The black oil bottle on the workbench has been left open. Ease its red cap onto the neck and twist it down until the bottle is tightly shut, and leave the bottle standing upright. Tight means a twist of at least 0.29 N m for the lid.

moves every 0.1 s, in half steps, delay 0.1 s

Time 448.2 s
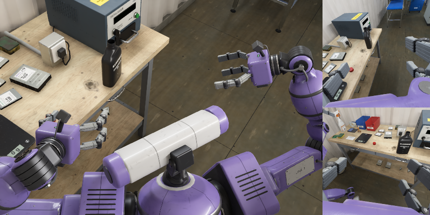C550 R561684442413547512528527592128e656721401 L460684391521541589598492480128e388719334

hold
R496502502500502500500 L495504504499500497500
R488504507502504501500 L488510511498498496494
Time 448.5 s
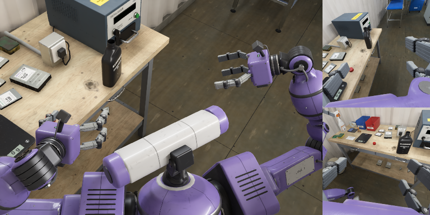C550 R561684442413547513528527592128e656721401 L460684391521541589598492480128e388719334

R473510513504508505500 L472524525494496491500
R458518521506514506500 L456538539491496485490
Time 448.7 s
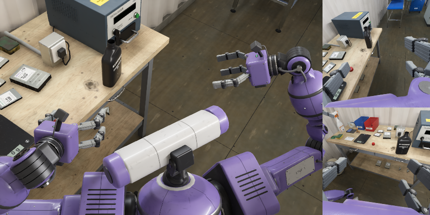C550 R559685443413547515530526592128e656721401 L458686392521542588598490481123e388721334

R448524529507516507500 L446548548490494479500
R442526534508518510500 L441556555486492477494
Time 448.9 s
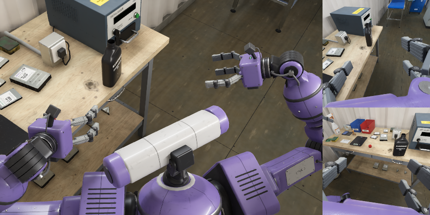C550 R554687445413544521534525591128e656722401 L452690397523544587597482483116e388729333

R443528537511518512500 L442560558483490478500
R446528537511518512500 L445562557482488479494
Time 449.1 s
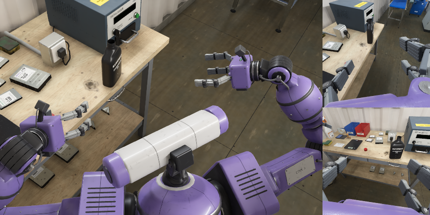C550 R547690449413540528540523589128e656722401 L446697404525547585595472487111e390738332

R449532536512516515500 L447564557482486479500
R448534538514512516500 L449568558481484478493
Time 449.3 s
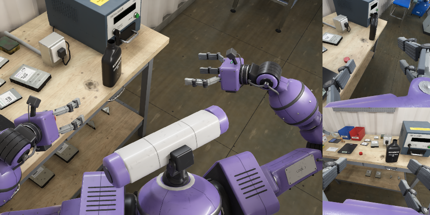C550 R541694453413535536544521587128e656721400 L440704410525550583593464494105e391744331

R451536540514510516500 L453570558478484479500
R454536542512510515500 L456570557477484481493
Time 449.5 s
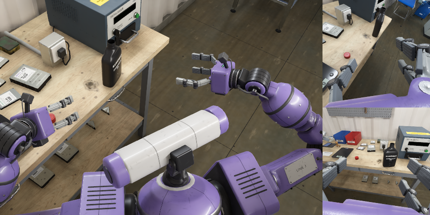C550 R535698458413528541547520586128e656720400 L434712416525555580590456502098e393748329

R457538541514508516500 L459568557476482482500
R460540541514504516500e487510525 L461568554475482484494e497492498
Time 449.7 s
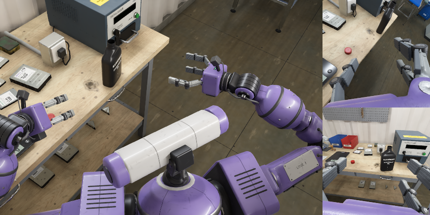C550 R530702463413521545549518585128e656717401 L429719423525560576585449512092e393749328

R463542543515502514500e477564544 L465566551474482486500e492474505
R464544548513500513500 L469562552474480486494
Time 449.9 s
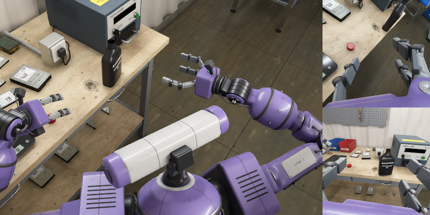C550 R526706467413514547549516586128e655717403 L425727428525566571581446522086e393748328

R466546550511498512500 L473558549473480487500
R467544548512498510500 L475554546473482490494
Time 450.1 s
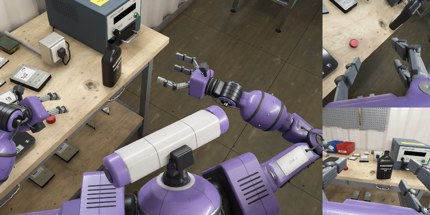C550 R522711472412508547547514587128e651727409 L422734434523572566576444534080e391744329

R470546547511496509500 L479552544472480492500
R469546549509496508500 L481548540471480493494
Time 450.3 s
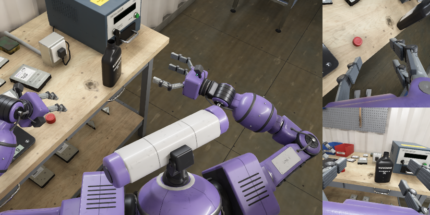C550 R518716477411502546546512588128e647737413 L419740439522578559571446545075e390738332

R468546551510494504500 L484542540471480493500
R466546550508492503500 L486540536472480496495
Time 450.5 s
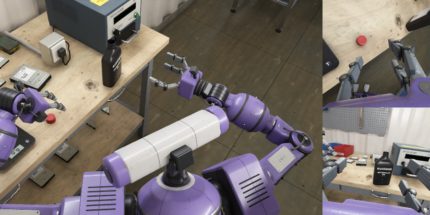C550 R514721482410498544543510590128e643741416 L417746444520584551565450556069e389731335

R472542548506494499500 L487532532472482499500
R475538546503496495500e478414543 L485524524476482501500
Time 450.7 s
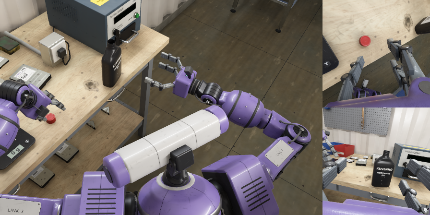C550 R510727488409496541540508591128e640736420 L416751447518589542560456567064e388722340

R478534545502496494500e469432542 L486518522477482502500e507500559
R473538547501494491500e457438546 L490520522475482503500
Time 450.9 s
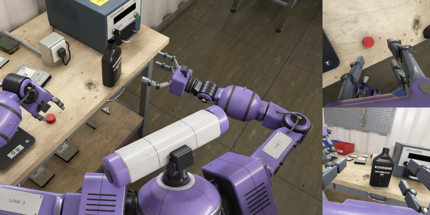C550 R507730492408497539539506592128e638727425 L414753450515593535556463574064e388715346

R467540552500494488500e448446548 L492518523472482506500
R462540552498494485500e442452546 L493514522471482508500
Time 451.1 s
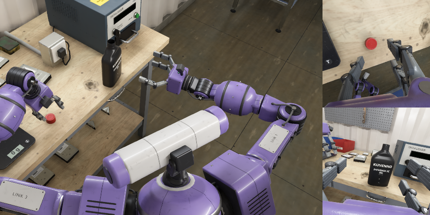C550 R504734498407499537537504593128e633720430 L413756452512596526551472581064e389719355

R462538549497494482500e439454544 L495508518473482509500
R464532546497496479500 L495504516475482513500e523498569
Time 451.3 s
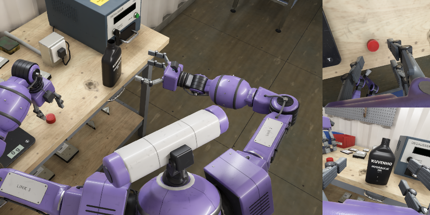C550 R499739503406505534534502594128e626715435 L412757455508598515545482587064e391722364

R467530541496498481500 L495502511478484512500e519482555
R475516529497498486500 L496496507485490509500e513480535
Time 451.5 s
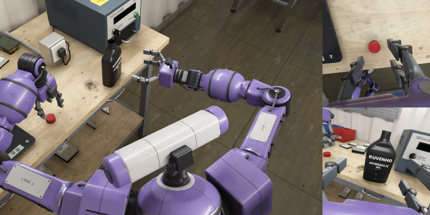C550 R495742508406512532533501595128e619710440 L412758456503600506540493591064e394722372

R486514515498500492500 L499500502491494504500e509492520
R494504506500500496500 L500498500496498502500
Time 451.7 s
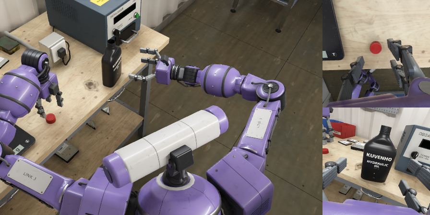C550 R493744511406516531532500595128e614706443 L411758457501600501537499593064e395720376

hold
hold
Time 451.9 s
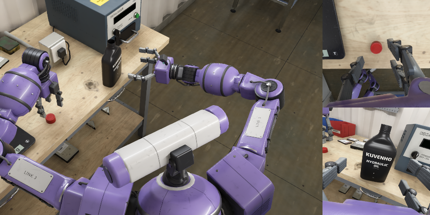C550 R493745512406517531531500595128e612705443 L411757457500600500536500593064e396719378

R500500500
R499502502 L500502500
R493506503 L499506502
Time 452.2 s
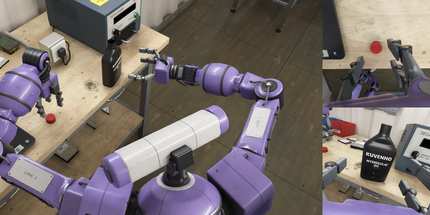C550 R493745512407517531532500595128e612705443 L411757457500600500536500593064e396719378

R486514508 L497512501e498490496
R471528515 L496520500e495484490
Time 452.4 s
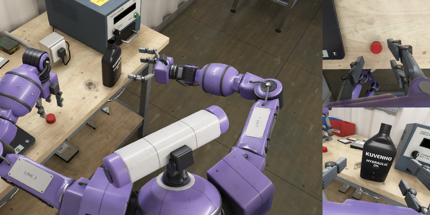C550 R492745512407517531532500595128e611706443 L411758457500600500537500593064e396720378

R460538522500502500500 L494526498
R452538524 L495534497
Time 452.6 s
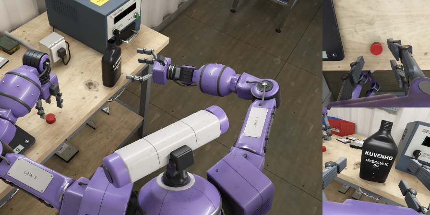C550 R489748513407517531531500595128e608708445 L411760457500600500536500593064e395718377

R450532523 L494536498
R454522520 L497532498
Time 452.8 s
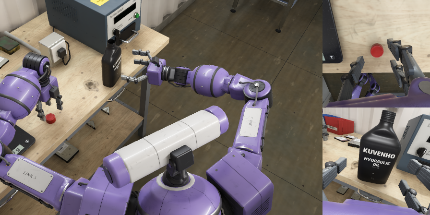C550 R484752516407517531532500595128e603712448 L410764456500600500537500593064e395719376

R458512518 L498526499
R460508515 L498522499
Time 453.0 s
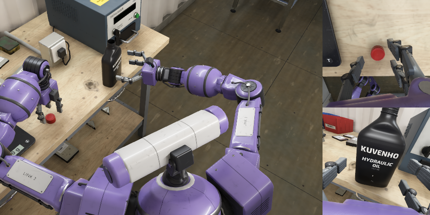C550 R478755518407517531532500595128e597714449 L410767456500600500537500593064e395720375

R458508514 L500520500
R460508515 L500520500
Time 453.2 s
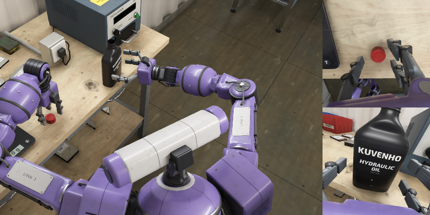C550 R474756520407517531532500595128e592715451 L410770456500600500537500593064e395721375

R466506512 L500518500
R477504509 L500512500
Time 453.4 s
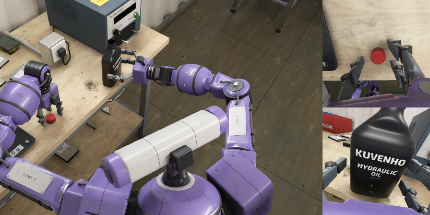C550 R469757522407517531532500595128e587716452 L410772456500600500537500593064e395722374

R487502506 L500506500
hold
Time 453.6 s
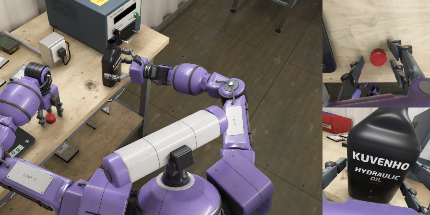C550 R466758522407517531532500595128e584717452 L409774456500600500537500593064e395722374

R498502499
R500500500498500499460 L500500500500500500460
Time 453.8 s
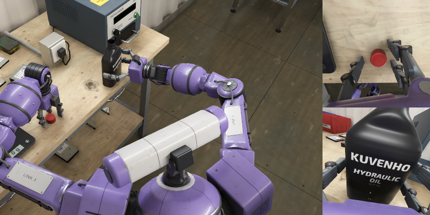C550 R466758523407517532532500595128e583717452 L409774456500600500537500593064e395722374

R500500500498500499460 L500500500500498500460
R500500500500500500460 L500500500500498500460
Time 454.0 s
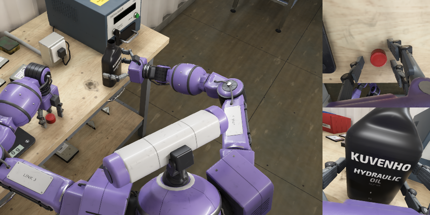C550 R466758523407518532532500595128e583717452 L409774456500600500537500593064e395722374

hold
R500500500500500500460 L500500500500502500460
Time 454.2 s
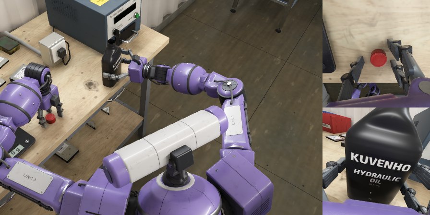C550 R466758523407518532532500595121e583717452 L409774456500600500536500593062e395722374

R498500499500500500490 L500500500500502500460
R498500499500500500490 L500500500500500500470
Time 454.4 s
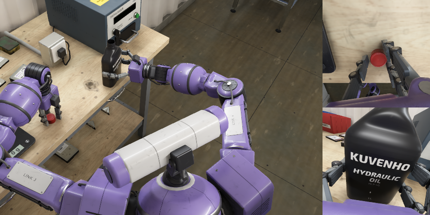C550 R466758523407518532532500595116e583717452 L409774456500600500536500593030e395722374

R498500499500500500490
hold
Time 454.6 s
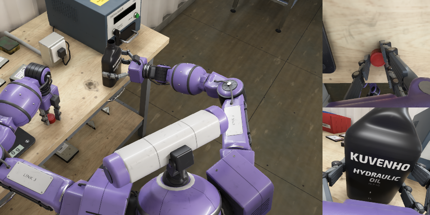C550 R466758523407518532532500595116e583717452 L409774456500600500536500593029e395722374

hold
hold
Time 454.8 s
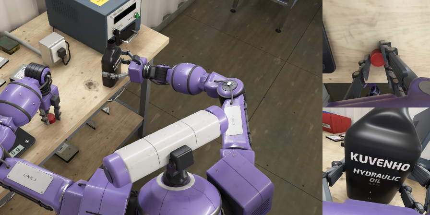C550 R466758523407518532532500595116e583717452 L410774456500600500536500593029e395722374

hold
R497496498 L500490500
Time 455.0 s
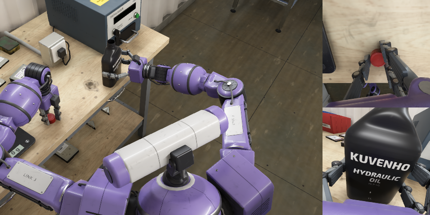C550 R466758523407518532532500595116e583717452 L410774456500600500536500593029e395722374

R494490494 L500476500
R488482485 L502452501503496499500
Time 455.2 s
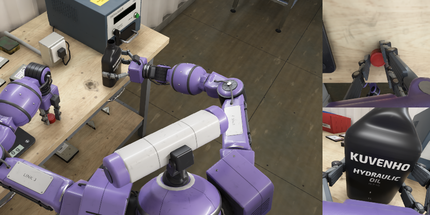C550 R466758523407518532532500595116e583716452 L410773456500600500536500593029e395722374

R479476477 L505432503503492499500
R468476465 L511414509506484499500
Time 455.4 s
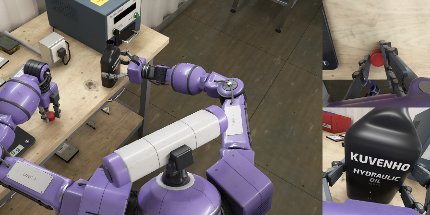C550 R464757521407518532532500595116e583716452 L410768457500600501535499594029e395720374

R461484454 L518404516510474499500
R457492449 L520404520512468500500
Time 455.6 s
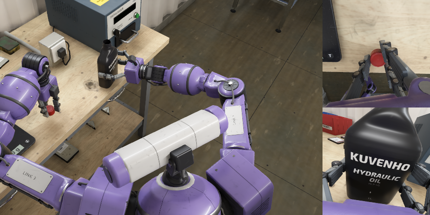C550 R461755518407518532532500595116e583717452 L411759458500600503530497595029e395717376

R457494449501500503500 L522404521514466500500e508452514
R456494450 L524406522514466500500e509448513
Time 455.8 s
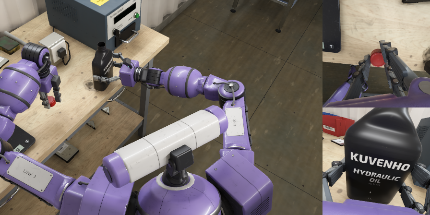C550 R456755512407518532533500595116e584720452 L413748460500600507518493598029e396714378

R458494450 L524406522513466499500e515452517
R456490450 L526414526514466497500e516456520
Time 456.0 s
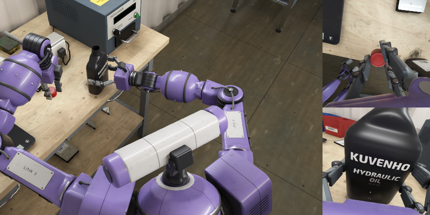C550 R451755507407518532533500594116e583727452 L415738463498599513504487599029e397708379

R456496450 L529424528514466497500e520454525
R457498452e477552492 L532434532511466498500e522460528
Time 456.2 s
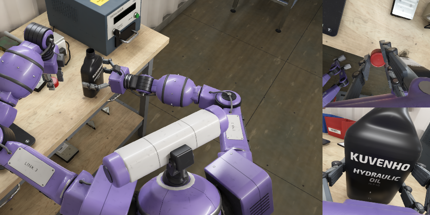C550 R446755501407518532533500595116e581733451 L418728466497598517491482598029e399703382

R462498455e476544489 L537440535509466496500e526462531
R474502467e480534490 L542452539510466495500e528470534
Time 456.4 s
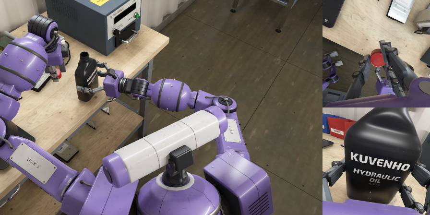C550 R441755496407518532532500595116e579740450 L421720469496598521478479595029e402699385

R486512481e488526492 L544464542510464495500e531482541
R495510492e495514497 L548476547509464494500
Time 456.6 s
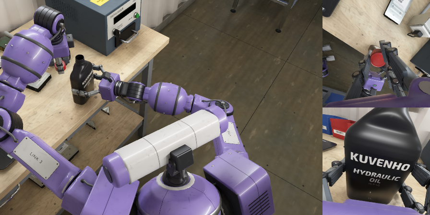C550 R438756492407518532532500595116e576744448 L426715474495597524465476590029e405695389

R498506496e498506499 L552484549507466493500
Re498502499 L548488547509468494500
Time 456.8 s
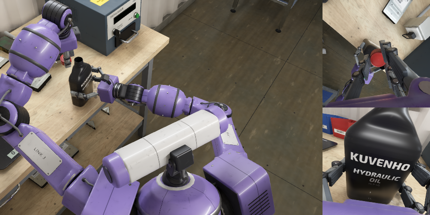C550 R437758491407518532532500595116e576746448 L431712479494596526452474584029e409693395

L544490542509472494500
L534492529506480494500
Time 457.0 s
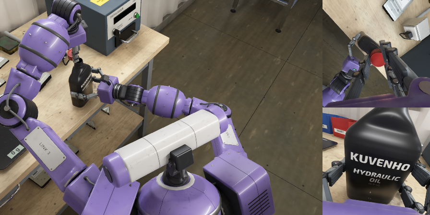C550 R437758491407518532532500595116e575746448 L436711485493596528441474576029e413693400

L520494517504488498500
R499496497 L507498507
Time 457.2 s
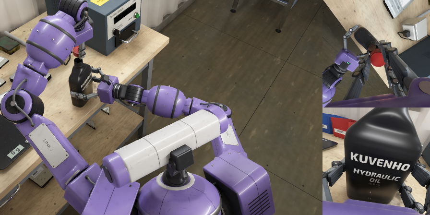C550 R437758491407518532532500595116e575746448 L440710489492595529434473570029e416692403

L503500499501498498500
hold
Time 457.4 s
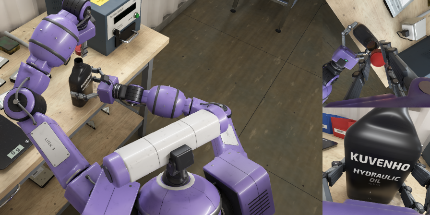C550 R437758491407518532532500595116e575746448 L441710490492595529432473568029e417692404

hold
R503496499
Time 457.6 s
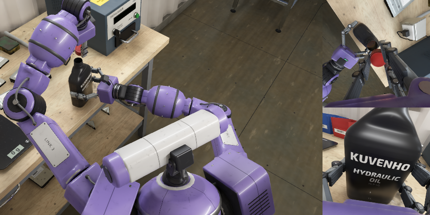C550 R437758491407518532532500595116e575746448 L441710490492595530432473568029e417692404

hold
hold
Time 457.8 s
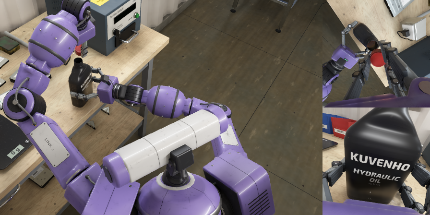C550 R437758491407518532532500595116e575746448 L441710490492595530432473568029e417692404

R501494498
L500498500
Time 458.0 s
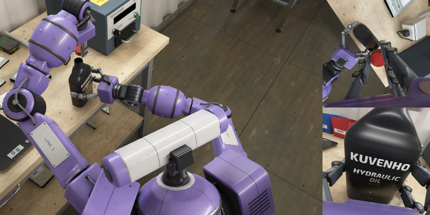C550 R437758491407518532532500595116e575746448 L441710490492595530432473568029e417692404

hold
hold
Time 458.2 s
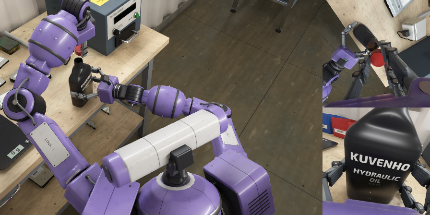C550 R437758491407518532532500595116e576746448 L441710490492595530432473568029e417692404

hold
L499510487
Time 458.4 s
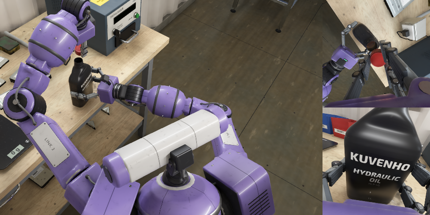C550 R437758491407518532532500595116e576746448 L441710490492595530432473568029e417692404

L495520478
R501496498 L492528479
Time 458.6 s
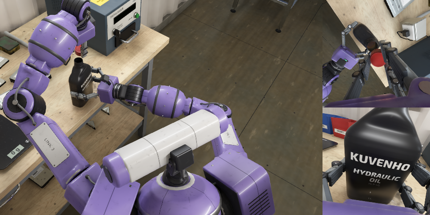C550 R437758491407518532532500595116e575746448 L441710489492595530432473568029e416693403

L495530482
L499526490
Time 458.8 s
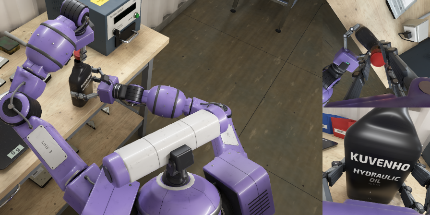C550 R437758491407518532532500595116e576746448 L440713487492595530432473568029e413694401

L500516496
L500508500
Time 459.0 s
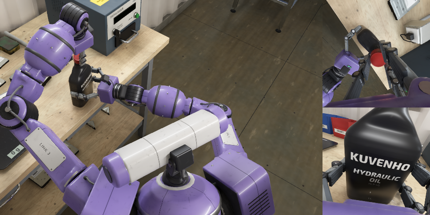C550 R437758491407518532532500595116e576746448 L440717485492595530432473568029e412696399

R501496498 L500504500
L500502504
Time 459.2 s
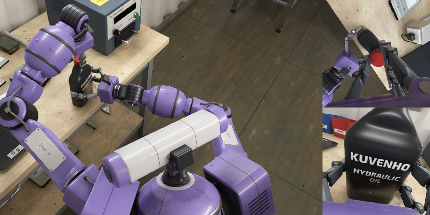C550 R437758491407518532532500595116e576746448 L440718485492595530432473568029e412696399

L499502509
L498500511
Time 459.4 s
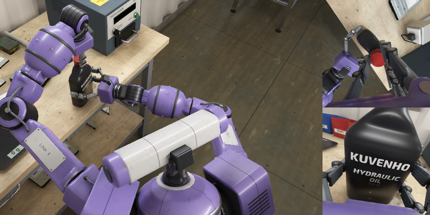C550 R437758491407518532532500595116e576746448 L440718486492595530432473568029e412697399

L497500508496500500500
L498500506489500498500
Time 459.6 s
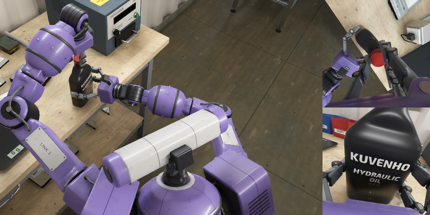C550 R437758491407518532532501595116e576746448 L439719487492595529432474568029e412697400

L501502506485500498500
L501504506482500495500e531482527
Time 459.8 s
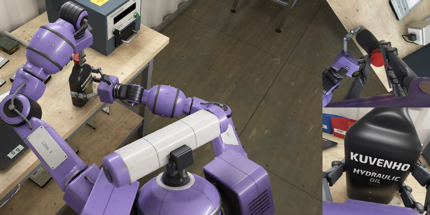C550 R437758491407518532532501595116e576746448 L439719488493597525431477569029e415696402

L501504503477500495500e537474528
L501504503474500493500e544472528
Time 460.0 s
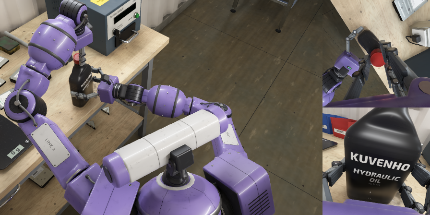C550 R437758491407518532532501595116e576746448 L439719488495598517431484571029e418694405

L501504503474500493500
L501502503485500498500
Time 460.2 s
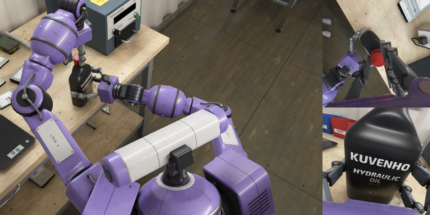C550 R437758491407518532532501595116e576746448 L439720489499600507431494572029e423691409

hold
hold
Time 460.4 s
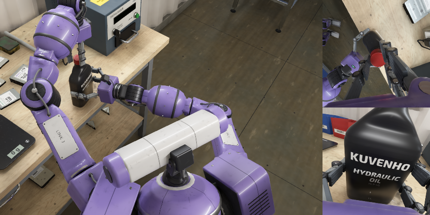C550 R437758491407518532532501595116e576746448 L439720489500600499431501572029e427690412

L499498497
L501500498e496496495
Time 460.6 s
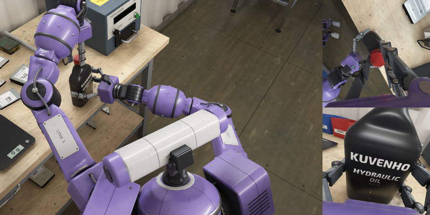C550 R437758491407518531532501595116e576746448 L439720489500600500431500572029e427690412

L503504499e498492499
L501508498e494496494
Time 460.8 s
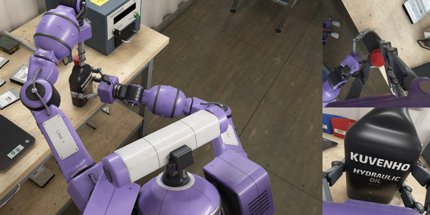C550 R437758491407518532532501595116e576746448 L439720489500600500431500572029e427690412

L501510498e495496497
L501510498500504500500e496494495
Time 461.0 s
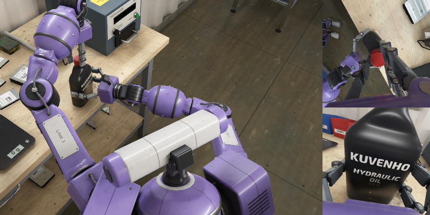C550 R437758491407518531532501595116e576746448 L439721489499600500431500572029e426689411

L500506500500524500500e499488494
L500502500501548498500
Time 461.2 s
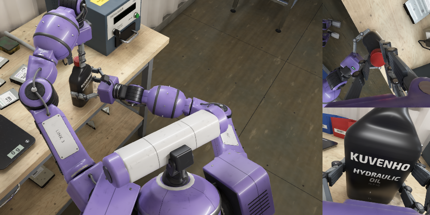C550 R437758491407518532532501595116e576747447 L439722489500600499431500573029e426689411

L498502499501572498500
L497504498502592501500
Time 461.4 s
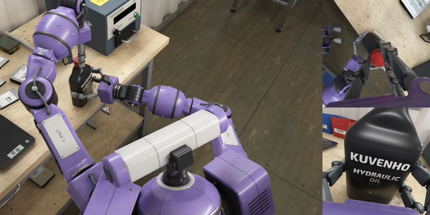C550 R437758491407518532532501595116e576747448 L439722489500600499445501584029e426687410

L497504498502600501500
L497502501501602498500
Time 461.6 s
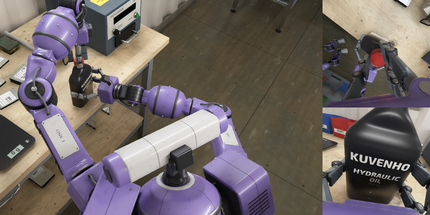C550 R437758491407518532532501595116e576747447 L438722488500600499477501597029e426688410

L497502501501602498500
L499504502502602501500
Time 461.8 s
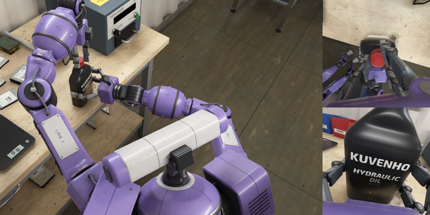C550 R437758491407518532532500595116e576747447 L438722488500600499515501599029e426688410

L499504502502602501500e498498499
L498504503501602498500
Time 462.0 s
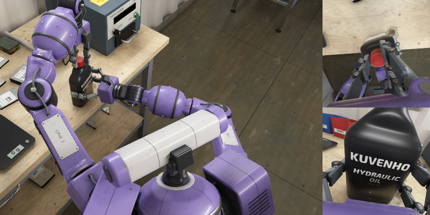C550 R437758491407518532532500595116e576747447 L438722489500600500551501586029e426688410

L498502503501602498500
L501504503501604498500
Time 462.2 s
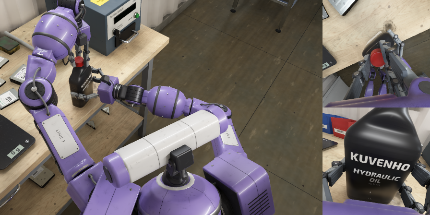C550 R437758491407518532532500595116e576747448 L437722489500600499580501560029e426688410

L502504504501604498500
L502504504500602500500
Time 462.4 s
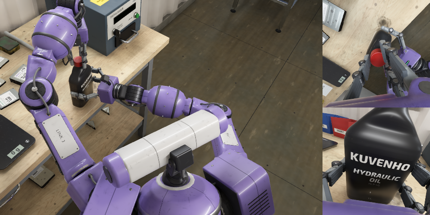C550 R437758491407518532532500595116e576747448 L437722489500600500597500525029e426688411

L502504504500602500500
L503504502501602498500
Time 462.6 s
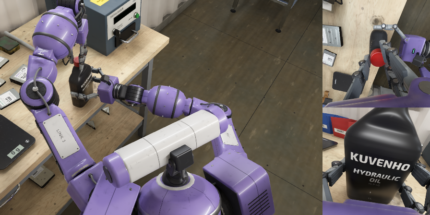C550 R437758491407518532532500595116e576747448 L437722490499600500599501486029e427689411

L503504502501602498500
L503504502500602500500
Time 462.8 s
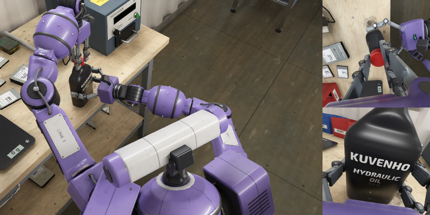C550 R437758491407518532532500595116e576747448 L437722490500600500586500449029e427689411

L504504500498602499500
L504506500498602499500e502490497
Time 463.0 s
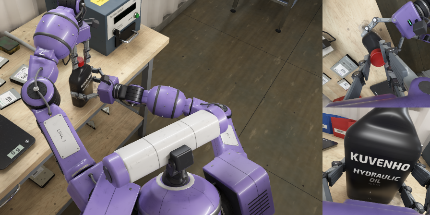C550 R437758491407518532532500595116e576747448 L438722491500600500561500420029e428689412

L504506500500600500500
L504502498500594500500
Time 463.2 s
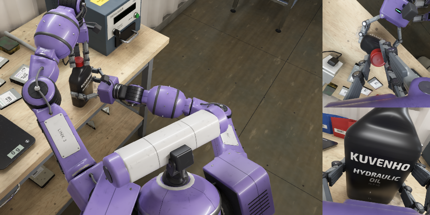C550 R437758491407518532532501595116e576747448 L438723491500600500526500403029e428688412

L504504498500586500500
L501506498500576500500
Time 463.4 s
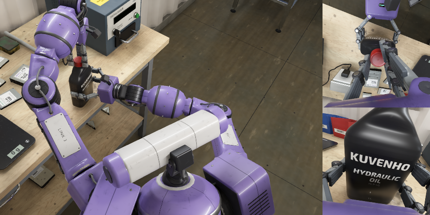C550 R437758491407518532532500595116e576747448 L439722491500600500490500401029e428688412

L501504498500566500500
L502504497500558500500
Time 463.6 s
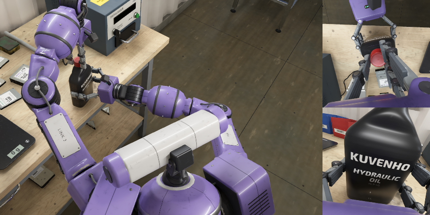C550 R437758491407518532532501595116e576747448 L439723491500600500462500408029e428688412

L502504497498548499500
L502504497498540499500
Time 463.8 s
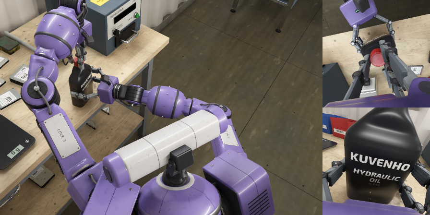C550 R437758491407518532533500594116e575748447 L439723491500600501443500418028e427688411

L502504497499530502500
L502504497499522502500
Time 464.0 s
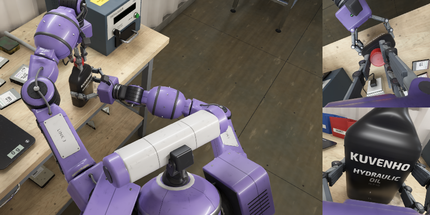C550 R437758491407518533534500594116e575748447 L439723491500600501432501427028e427689411

hold
L499504497498508499500
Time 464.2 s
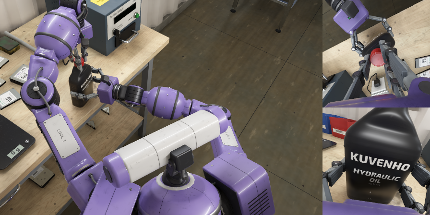C550 R437758491407518533534500594116e575749447 L439723491500600501427500432028e427689411

hold
hold
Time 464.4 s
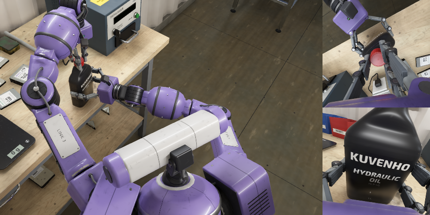C550 R437758491407518533534500594116e575748447 L439723491500600501426501433028e427689411

L502504497499504502540
L501504498499504502540
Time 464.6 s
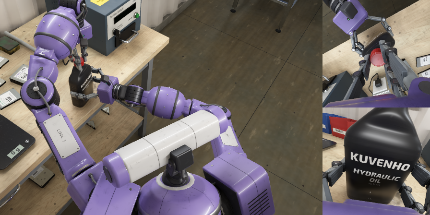C550 R437758491407518533534500594116e575748447 L439723491500600501426501433028e427689411

L499504497497504501540
L499504497497504501540
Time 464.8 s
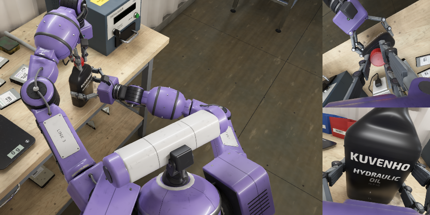C550 R437758491407518533534500594116e575748447 L439723491500600501426501433028e427689411

L499504497500504500540
L499502497500502500540
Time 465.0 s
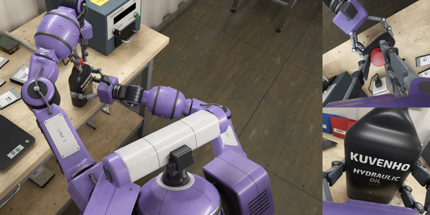C550 R437758490407518532532500595116e575747448 L439723491500600500425500433036e428689412

L496502495499500502525
L501500498500502500500
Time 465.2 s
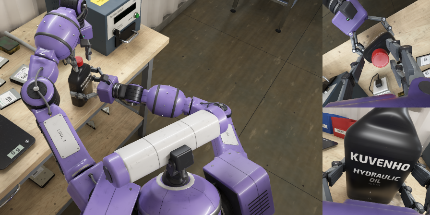C550 R437757491407518532532500595116e576746448 L439723490500600500425500434068e427689411

hold
hold
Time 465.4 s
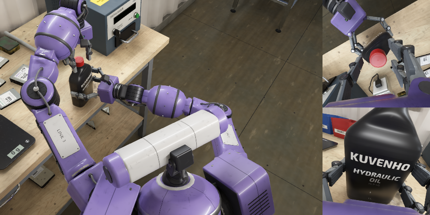C550 R437758491407517531532500595116e576746448 L439723490500600500425500434072e427689411

L501496498
L503488499
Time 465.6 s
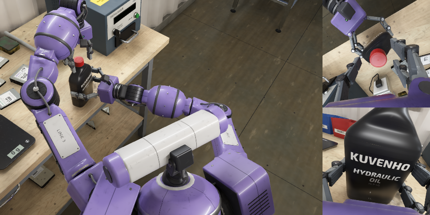C550 R437758491407518532532500595116e576747448 L439723490500600500425500434077e427689411

R501500498500500500512 L501478498500500500505e509482501
L500458496e513466494
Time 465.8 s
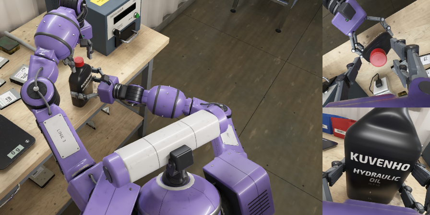C550 R437758491407518532532500595116e576747448 L439722490500600500425500434077e427689412

L496442491506500502513e505456489
L487444475516500505500
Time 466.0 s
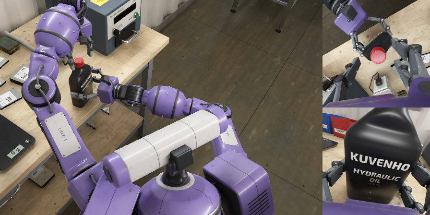C550 R437758491407518532532500595116e576747448 L439718490500600500425500434082e429685411

L476458459525500506516
L471470453530500505500
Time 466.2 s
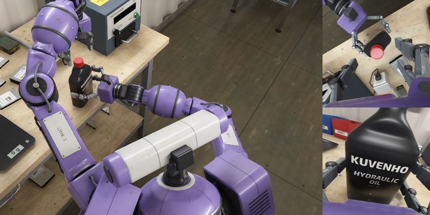C550 R437757490407517531532500595128e576746448 L438712488498600506425502434096e426681407

L471476453532500506514
L473478452531500508500
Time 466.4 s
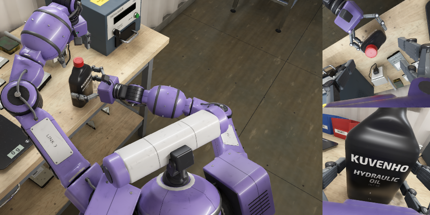C550 R437757490407517531532500595128e576746448 L435708483495598517424508435106e416681398

L476478452529500507513
L474480455527500506500
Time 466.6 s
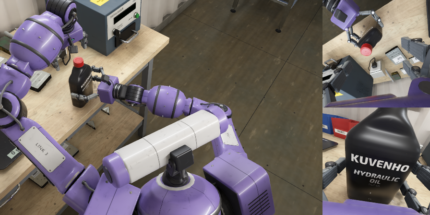C550 R437758490407517531532500595128e576746448 L432706477492595530424513436117e409681388

R502500501 L475482461526500504505
R509498496 L485488471517500504500
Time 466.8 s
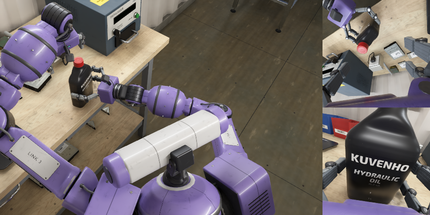C550 R437758490407517531532500595128e576746448 L429704472489591540424518438126e403682378

R521494492 L492492483508500503500
R541490488e542496498 L497496493503500499500
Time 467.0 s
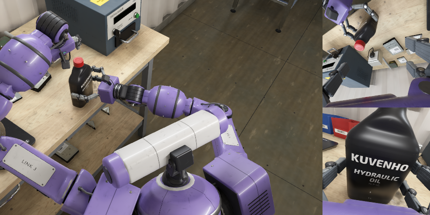C550 R438757490407518532532500595128e577747448 L427702468487587547423522439128e400683372

R558484483e563494495
R570480476e573494490
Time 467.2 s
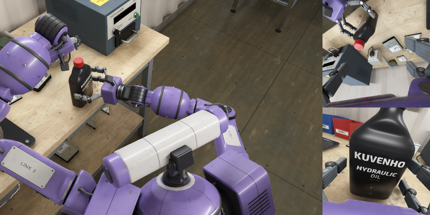C550 R442756489407518532532500595128e581747447 L427702468487587548423522440128e399683370

R574480473e577490487
R571478474e572486487
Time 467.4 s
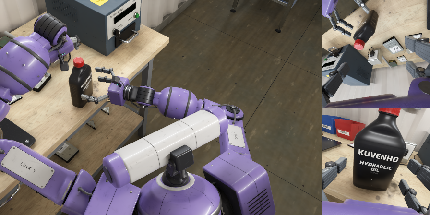C550 R450754486407518532532500595128e589746446 L427702468488587548423523440128e399683370

R563484476e566484485
R544488483
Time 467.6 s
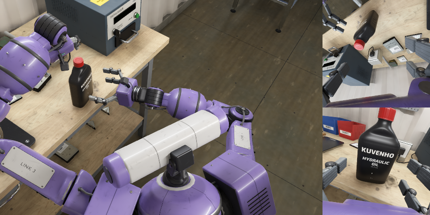C550 R458752483407518532533500595128e597745445 L427702468488587548423523440128e399683370

R527492491
R512496496
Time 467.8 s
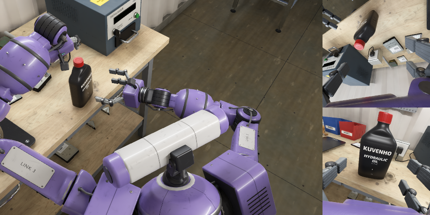C550 R463750481407518532532500595128e603744443 L427701468488587548423523440128e399683370

hold
hold
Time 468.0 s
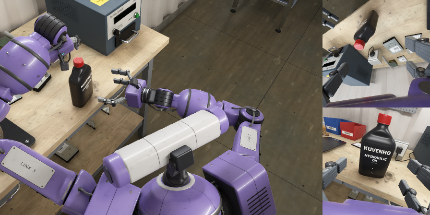C550 R465750481407518532532500595128e605743443 L427701468488587548423523440128e399683370

hold
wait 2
R499500502
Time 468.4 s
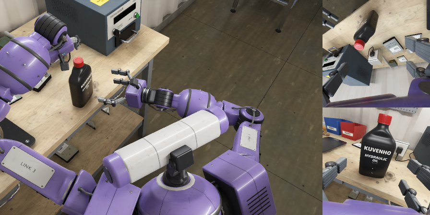C550 R465750481407518532532500595128e605743443 L427702468488587548423522440128e399683370

R498502503
hold
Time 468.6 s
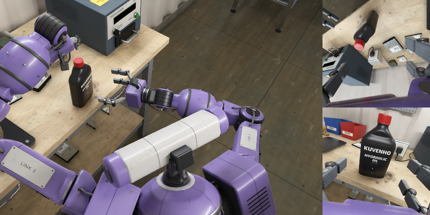C550 R465750481407518532532500595128e605743443 L427702468488587548423522440128e399683370

R498500499
hold
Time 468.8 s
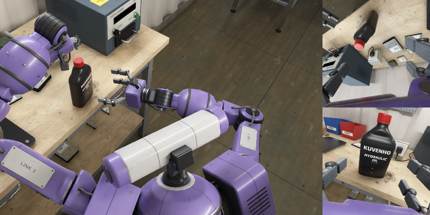C550 R465750481407518532532500595128e604743443 L427702468488587548423522440128e399683370

hold
hold
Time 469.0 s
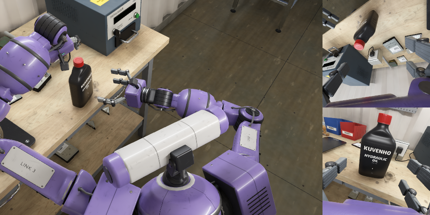C550 R465750481407518532532500595128e604743443 L427702468488587548423523440128e399683370

hold
hold
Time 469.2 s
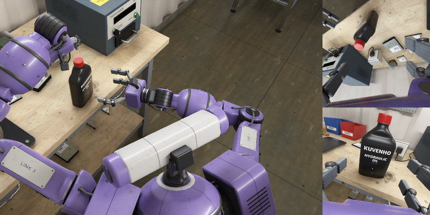C550 R465750481407518532532500595128e604743443 L427702468488587548423523440128e399683370

hold
hold
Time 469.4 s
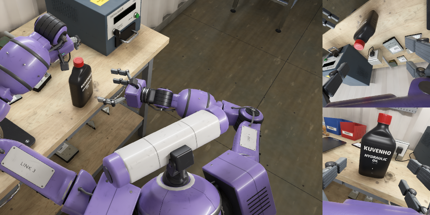C550 R465750481407518532532500595128e604743443 L427702468488587548423523440128e399683370

hold
hold
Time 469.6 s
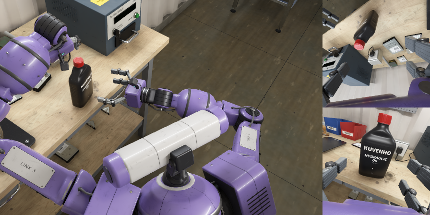C550 R465750481407518532532500595128e604743443 L427702468488587548423523440128e399683370

done
